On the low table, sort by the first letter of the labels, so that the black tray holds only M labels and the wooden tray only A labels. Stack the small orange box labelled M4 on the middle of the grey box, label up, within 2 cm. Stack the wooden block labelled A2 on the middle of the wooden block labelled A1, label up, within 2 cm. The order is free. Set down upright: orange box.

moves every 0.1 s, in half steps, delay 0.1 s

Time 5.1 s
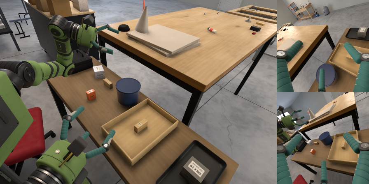C540 R476584317536507593593497464102e432646256 L480568407596529497498498400102e405614433

hold
L498510507
L492524518500500503500
L485552537501496510500
L476576558502492517500
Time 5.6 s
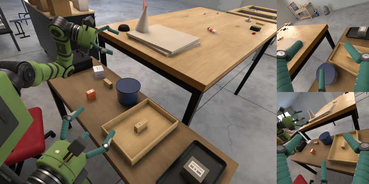C540 R476584317536507593593497464102e432646256 L480570409595530497498498400102e405616432

L471596573502488527500
L468608581502486536500
L467612584504486541500e440522486
L466614586504484544500e430508492
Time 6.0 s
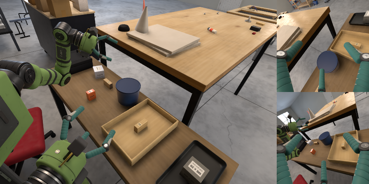C540 R476584317536507593593497464102e432646256 L475586421590544504504500400102e400625427

L464612587506484543500e434502494
L463612585504484541500e441500493
L463612585504484541500e438490499
L463612585503484543500e440482502
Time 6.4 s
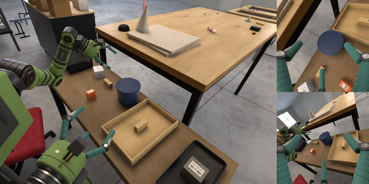C540 R476584317536507593593497464102e432646256 L469606436575565512512505401102e389627425

L462610584503482543500
L462610584504484541500
L463612583504484541500
L465612584506484543500
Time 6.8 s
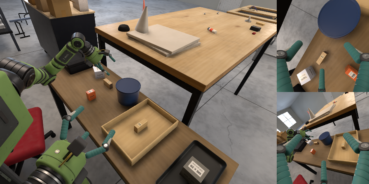C540 R476584317536507593593497464102e432645256 L463625451556581520519511403102e381624426

L468610581504484539500
L471608579505486533500
L480594565503490524500
L491576548
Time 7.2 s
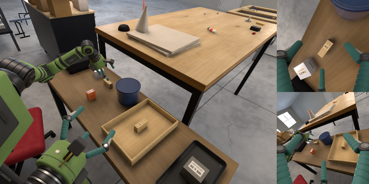C540 R476584317536507593593497464102e432646256 L458644465534590526524518405102e379622427

L500548527
L504524510
hold
hold
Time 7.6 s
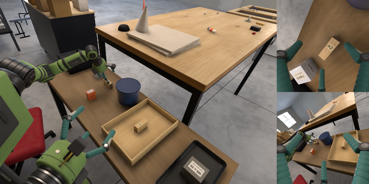C540 R476584317536507593593497464102e432646256 L457652470530591527525520405102e379621427

L500500500
hold
L501504502
L507516505
L511532509
L517548514
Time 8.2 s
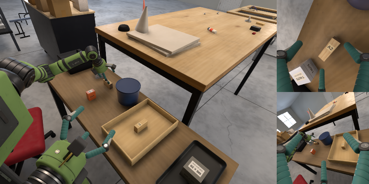C540 R476584317536507593593497464102e432646256 L458654470530591527525520405102e379622427

L519556515
L519554515
L515544514
L509528508
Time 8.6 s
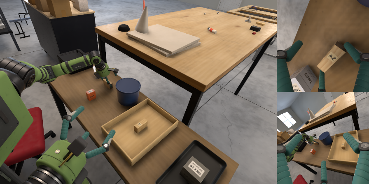C540 R476584317536507593593497464102e432646256 L461663473530591527525520405102e381623427

hold
hold
L500500500500500500475
hold
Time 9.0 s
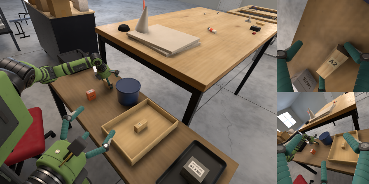C540 R476584317536507593593497464102e432645256 L462665473530591527525520405102e383623427

hold
L500500500
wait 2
R500498500 L500498500
R500490500e500490500 L500490500e502492499
R500474500e500474500 L500474500e502476499
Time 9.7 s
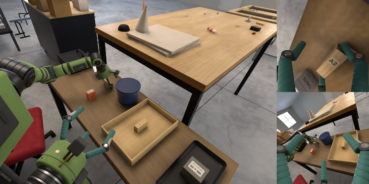C540 R476584317536507593593497464102e432645256 L462665473530591527525520405090e383623427

R500456500e503456500 L500454500e500458500
R500440500e510444499 L500438500e500446503
R500438500e510442499 L500438500e500444503
R500442500e506444500 L500440500e501446502
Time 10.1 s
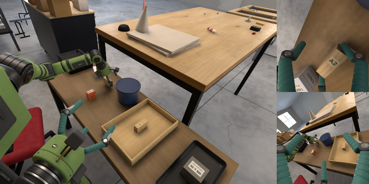C540 R476578317536507593593497464102e433639256 L462659473530591527525520405090e383618427

R500448500e500448500 L500448500e500448500
R500448500e500448500 L500448500e500448500
R500448500e498450501 L500450500e500448500
R500454500e493452501 L500456500e499450498
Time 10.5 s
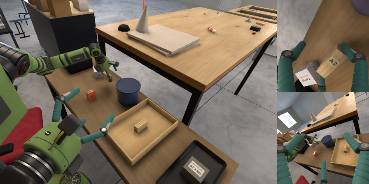C540 R476568317536507593593497464102e434630256 L462649473530591527525520405090e383608427

R500468500e486464499 L500468500e500460497
Re486480499
hold
hold
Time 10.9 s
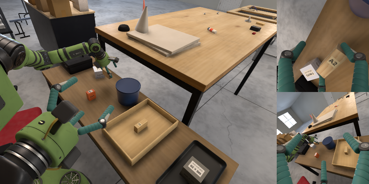C540 R476562317536507593593497464102e432623256 L462643473530591527525520405090e383601427

hold
hold
hold
L500480497
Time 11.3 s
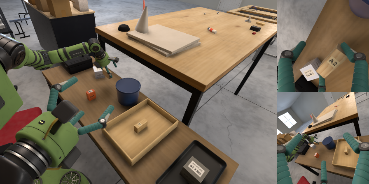C540 R476562317536507593593497464102e432623256 L462643473530591527525520405090e383601427

L503460492500502500500
L519438470500508500500
L534432444501518502500
L551442418501530502500
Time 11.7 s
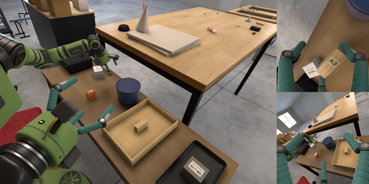C540 R476562317536507593593497464102e432623256 L463636471531591527523520405090e383600428

L560460402500540500500
L564478394497544500500
L564488391497546500500
L564494391500548500500
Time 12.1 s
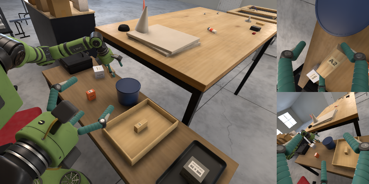C540 R476562317536507593593497464102e432623256 L473629454536591520501521402090e386597430

L567494391500548500500
L566494390499548498500
L567492391499548498500
L564494391499548498500e557476514
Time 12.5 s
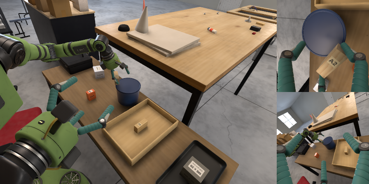C540 R476562317536507593593497464102e432623256 L484628435540591509474521406090e392593433

L564494391499548498500e566474512
L564494391497548500500e572482503
L565494392497548500500e580494494
L565492392499548498500e585516479
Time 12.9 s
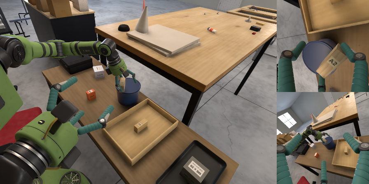C540 R476562317536507593593497464102e432623256 L494627416540592498448521417090e403589435

L566494390499548498500e589534465
L566492390499548498500e592540454
L566494390499548498500
L564500391499548498500
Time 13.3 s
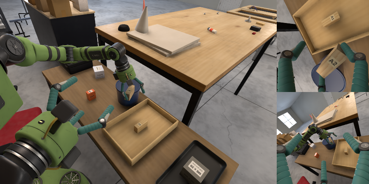C540 R476562317536507593593497464102e432623256 L505626398538591486427520434090e418592430

L563512392500548500500
L556536400500548500500
L550562414500546500500
L535590440499540498500
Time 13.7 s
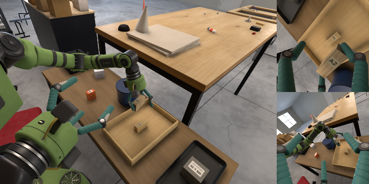C540 R476562317536507593593497464102e432623256 L515629380532592476411520458090e433597419

L521606463499530498500
L508598485499518498500
L500578494
L498544501
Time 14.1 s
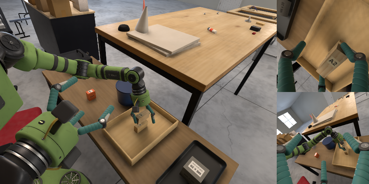C540 R476562317536507593593497464102e432623256 L519646373527591470405520474090e438602412

L497520500502500499500
hold
hold
hold
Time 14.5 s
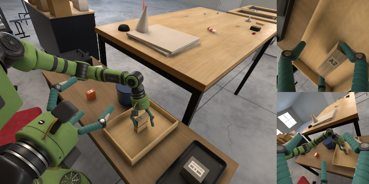C540 R476562317536507593593497464102e432623256 L519650373528591470405521475090e437604411

hold
L500504500
L497508500
L497514500
L497514500
L500514500e496510493
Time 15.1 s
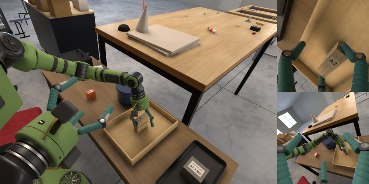C540 R476562317536507593593497464102e432623256 L518651373528591470405520475090e436604411

L500514500
L500500500
hold
hold
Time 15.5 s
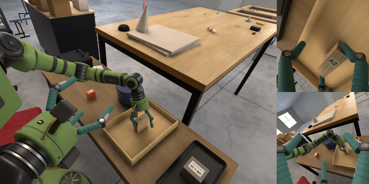C540 R476562317536507593593497464102e432623256 L518652373528591470405521475090e436605410

hold
hold
hold
L500500500500500500512
hold
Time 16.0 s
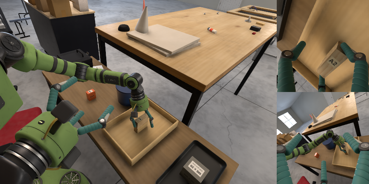C540 R476562317536507593593497464102e432623256 L518652373528591470405521475090e436605410

hold
hold
hold
hold
L494482505
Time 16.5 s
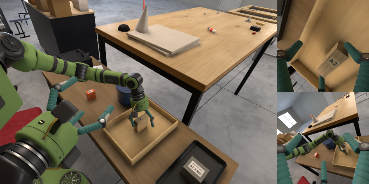C540 R476562317536507593593497464102e432623256 L518652373528591470405520475102e436605410

L488462513
L473432527497494500500
L459420538497488500500
L447428546494476500500
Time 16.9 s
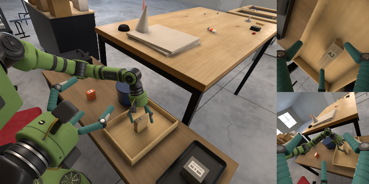C540 R476562317536507593593497464102e432623256 L516645376529591470406521473102e434603413

L446450547493466501500
L446474542489456502500
L452490539489452502496
L452500536489452502500
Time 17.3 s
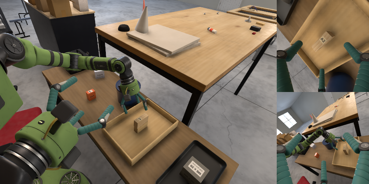C540 R476562317536507593593497464102e432623256 L507636383534590473414519453102e425599423

L452504536490452501494
L452506536490452501500
L452508536490452501496
L454508538490454501500
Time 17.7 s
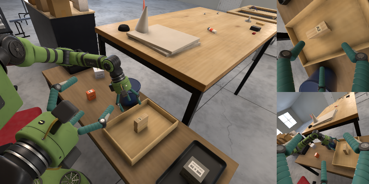C540 R476562317536507593593497464102e432623256 L499637390541589478431515429091e413596429

L454508538490454501495
L454508538490452501500
L452508536490452501496
L452508536490452501500
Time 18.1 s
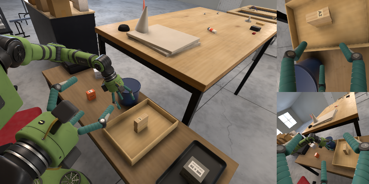C540 R476562317536507593593497464102e432623256 L491638397546587485453509412082e402593433

L452506536490452501495
L452508536490452501500
L452508536490452501496
L451508538490452501500
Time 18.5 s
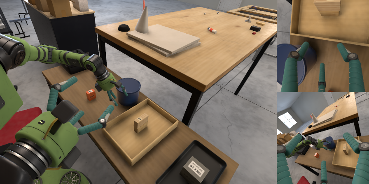C540 R476562317536507593593497464102e432623256 L482639403549587493480503402073e390595432

L451508538490452501496
L449508536490452501500
L451508535490452501495
L450508533490452501500
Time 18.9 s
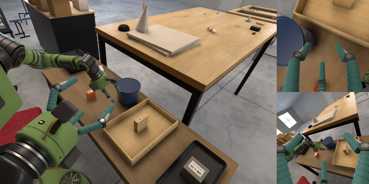C540 R476562317536507593593497464102e432623256 L474641409550587502509497400065e380600427

L450508533490452501496
L448508532490452501500
L448508532490452501500
L447508530490452501500
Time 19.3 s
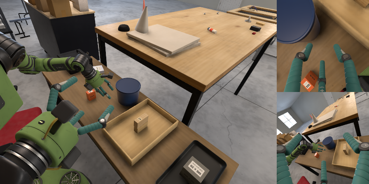C540 R476562317536507593593497464102e432623256 L465642415548587510536491407059e371605420

L447508530490452501500
L446510529491452502500
L446510529490452501500
L444508527490452501500
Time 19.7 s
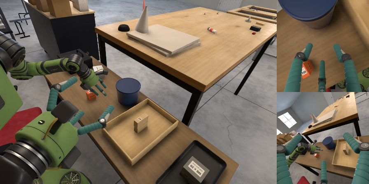C540 R476562317536507593593497464102e432623256 L456643421543588518561486422059e364608413

L443508526490452501500
L442508524490452501500
L442510524490452501500
L435510525490454501500
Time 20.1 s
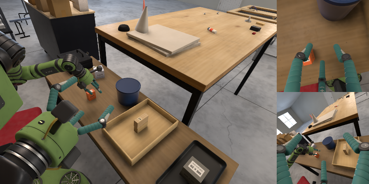C540 R476562317536507593593497464102e432623256 L446645425537590524581481444059e358611405

L427512526491456502500
L425510523493468501500
L436510518496480501500
L458506513
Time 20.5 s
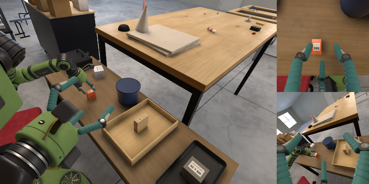C540 R476562317536507593593497464102e432623256 L434646430531591527592479465059e353612397

hold
hold
hold
hold
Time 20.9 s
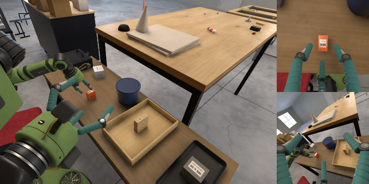C540 R476562317536507593593497464102e432623256 L431647431530591527592480467059e349610394

L502516499508500493500
L502534499514500485500
L499554498521500476500
L499560498526500472500
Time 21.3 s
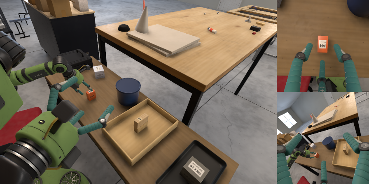C540 R476562317536507593593497464102e432623256 L431651431534589531591477466059e347611390

L496560498523500477500e492518387
L497552497517500486500e503518415
L499534498e508514451
Le503504482
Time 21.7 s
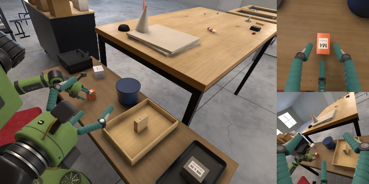C540 R476562317536507593593497464102e432623256 L431660431545579541588470463059e345613372

hold
L500500500500500500463
hold
hold
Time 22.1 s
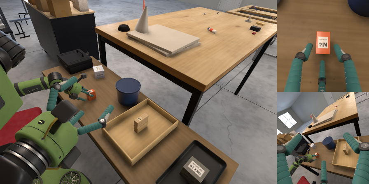C540 R476562317536507593593497464102e432623256 L430661430545579542588470463056e345614370

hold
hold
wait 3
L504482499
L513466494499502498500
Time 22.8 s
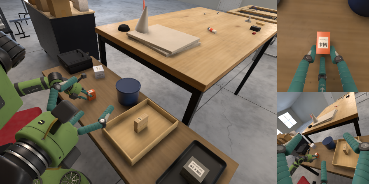C540 R476562317536507593593497464102e432623256 L431661430545579542588470463035e345614370

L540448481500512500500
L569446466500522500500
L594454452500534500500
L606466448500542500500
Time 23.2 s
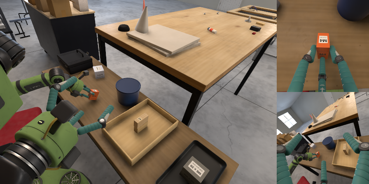C540 R476562317536507593593497464102e432623256 L438653427548579538585470456037e347615374

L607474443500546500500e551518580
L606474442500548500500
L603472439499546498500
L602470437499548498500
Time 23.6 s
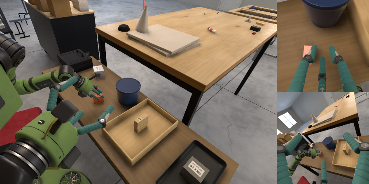C540 R476562317536507593593497464102e432623256 L456648417556579525570470436029e356619386

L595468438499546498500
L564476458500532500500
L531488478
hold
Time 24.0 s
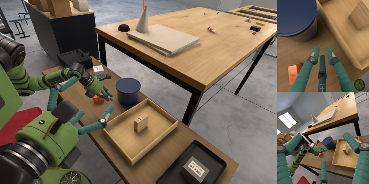C540 R477562317536507593593497464102e432623256 L470644408561579511553470421022e369621398

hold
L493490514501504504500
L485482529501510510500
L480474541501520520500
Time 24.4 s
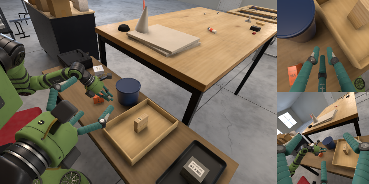C540 R476562317536507593593497464102e432623256 L470643408560580510552470420022e370621399

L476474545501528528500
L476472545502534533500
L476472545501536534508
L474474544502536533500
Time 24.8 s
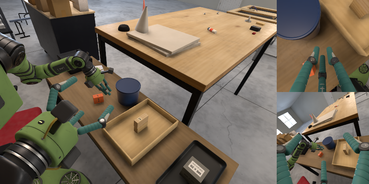C540 R476562317536507593593497464102e432623256 L466638416548588502542479412022e373614412

L473476545502534533517
L471482546502534533500
L470490548501534534509
L470508545502534536500
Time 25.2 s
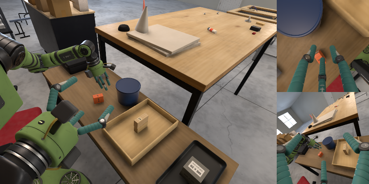C540 R476562317536507593593497464102e432623256 L462634423529595495527487404042e378604423

L469524540503534534510
L473540529503536534500
L476548521502536533503
L481554511502536533500
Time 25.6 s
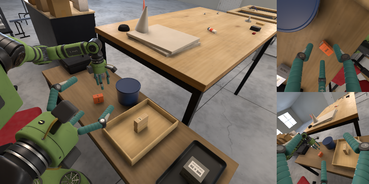C540 R476562317536507593593497464102e432623256 L457639430508599492508492401058e383596430

L484558506501532531500
L487558501503524524500
L490554498502516514500
L493536498501508507500
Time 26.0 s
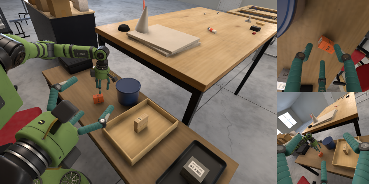C540 R476562317536507593593497464102e432623256 L454649431489599494491493401059e390590434

hold
hold
hold
L499516498
L496534498
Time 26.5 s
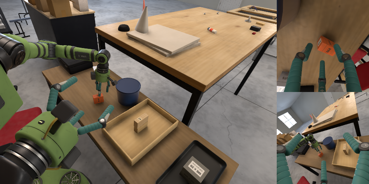C540 R476562317536507593593497464102e432623256 L453652431487599494489493401059e391590434

L495554497
L493562495
L495560497
L495550497
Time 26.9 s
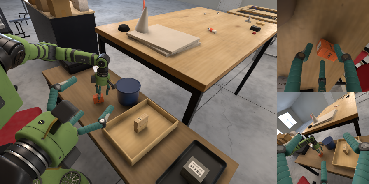C540 R476562317536507593593497464102e432623256 L453659430487599494489493401059e391592433

L496532498
hold
hold
L500500500502502499463
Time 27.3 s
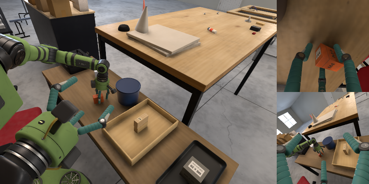C540 R476562317536507593593497464102e432623256 L452666430487599494489493401059e391595432

hold
hold
L500498500500500500500
hold
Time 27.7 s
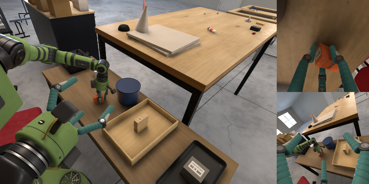C540 R476562317536507593593497464102e432623256 L452666430488599495488493401035e391594432

hold
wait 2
L500480500e497498500
L501458502
L501422502497504497500
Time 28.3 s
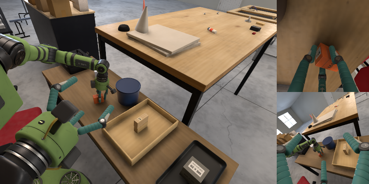C540 R476562317536507593593497464102e432623256 L452665430487599495488493401035e390594432

L500394500495508494500
L506374495491516487500
L512372487487522479500
L529384472485528473500
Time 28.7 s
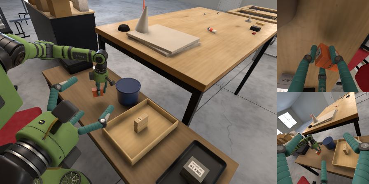C540 R476562317536507593593497464102e432623256 L452650430491599493484492402035e387590434

L546400455482530468500
L567426436481530466500
L583450422481528466500
L594472413481526463500e543512500
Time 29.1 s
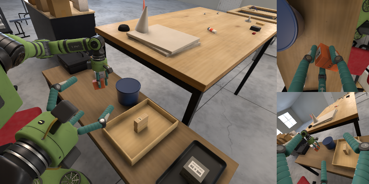C540 R476562317536507593593497464102e431623256 L459631423507598484466487407035e386589434

L600486408481524460500
L603494405480520459500
L604496401482518458500
L606496399482516458500
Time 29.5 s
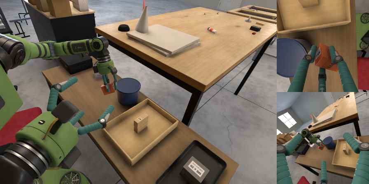C540 R476562317536507593593497464102e432623256 L475628408524593471450486415035e394591434

L606496399483516456500
L607496401485512455500
L607496401486510457500
L607494401487508455500e558572444
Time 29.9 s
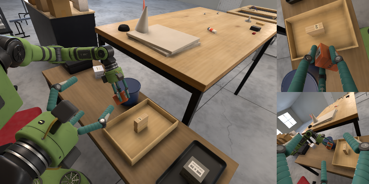C540 R476562317536507593593497464102e432623256 L492627391541581459439491421035e402596431

L607494401490506455500
L606494399492504454500
L606494399493502456500
L604494401495500454500
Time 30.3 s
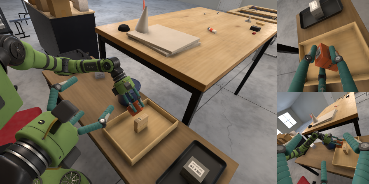C540 R476562317536507593593497464102e432623256 L510627374558566452435502424035e412608421

L606494402497498454500
L606496402502496453500
L606494402502496453500
L603494402505494454500
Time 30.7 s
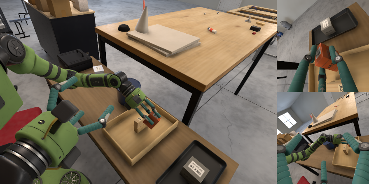C540 R476562317536507593593497464102e432623256 L528626357573547451438517424035e422617407

L603494402507494454500
L603496402512492455500
L603496402513492457500
L602504401514492464500
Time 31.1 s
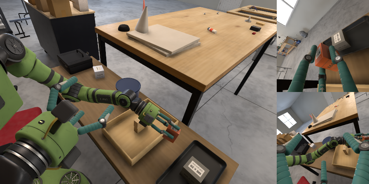C540 R476562317536507593593497464102e432623256 L546625341585527455447535423035e432621389

L596514403512494474500
L582540412508498485500
L566562426
L543574455502500499500
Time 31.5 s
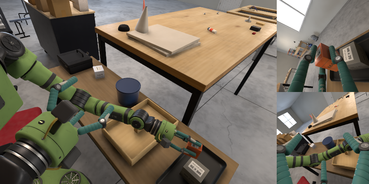C540 R476562317536507593593497464102e432623256 L562627324590514459457549424035e445616372

L524568482
L507546499
hold
hold
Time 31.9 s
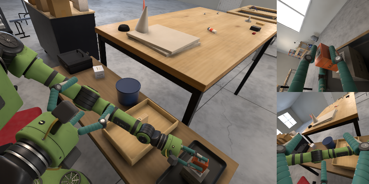C540 R476562317536507593593497464102e432623256 L568638319590514459458549424035e455607366

hold
hold
L503502500
L503506500500498500500
L504510502501498502500
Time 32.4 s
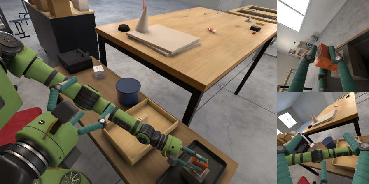C540 R476562317536507593593497464102e432623256 L568639319590514459458549424035e455606366

L502514499500498503500
L502514499
L500514497
L501512502
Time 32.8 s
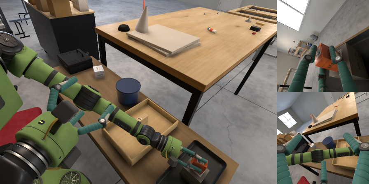C540 R476562317536507593593497464102e432623256 L568641319590515460458549424035e456605364

hold
L500500500
hold
hold
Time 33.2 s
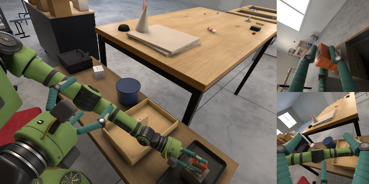C540 R476562317536507593593497464102e432623256 L568642319590514460458549423035e457604363

hold
hold
hold
L500500503500500500537
hold
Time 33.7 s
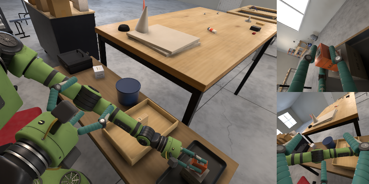C540 R476562317536507593593497464102e432623256 L568641319590515460458549424035e457605363

hold
L500500500
hold
hold
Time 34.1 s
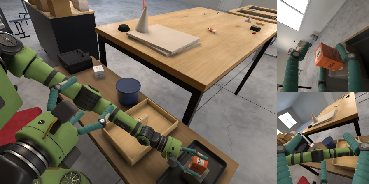C540 R476562317536507593593497464102e432623256 L568641319590515460458549423072e457605364

L494500500
L480498504
L459494514
L436486527
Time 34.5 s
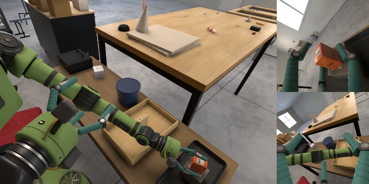C540 R476562317536507593593497464102e432623256 L567642319590515460458549424072e455606365

L421474537
L428444536
L449410526e428548494
L475384514e466522482
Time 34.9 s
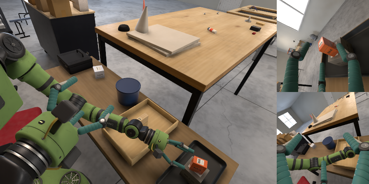C540 R476562317536507593593497464102e432623256 L555636325590515460458549424072e438622369

L488380505
L497396500
L499420498
L500454497
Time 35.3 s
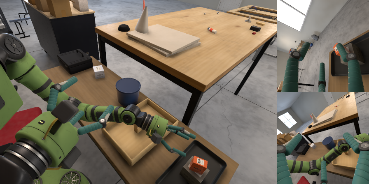C540 R476562317536507593593497464102e432623256 L552617326590515460458549424072e434624366

L502478499
hold
hold
hold
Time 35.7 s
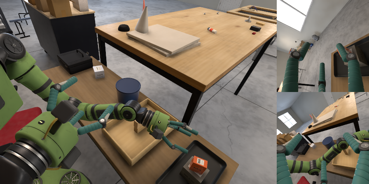C540 R476562317536507593593497464102e432623256 L552613326590515460458549424072e435624365

hold
hold
hold
hold
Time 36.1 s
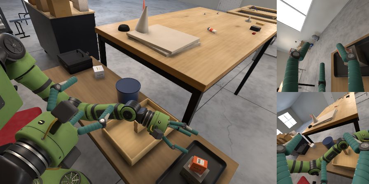C540 R476562317536507593593497464102e432623256 L552613326590515460458549424072e435624365

hold
hold
hold
hold
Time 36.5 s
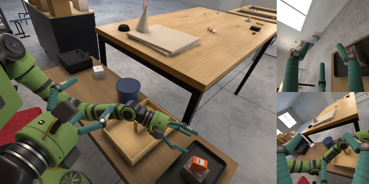C540 R476562317536507593593497464102e432623256 L552613326590515460458549424072e435624365

done
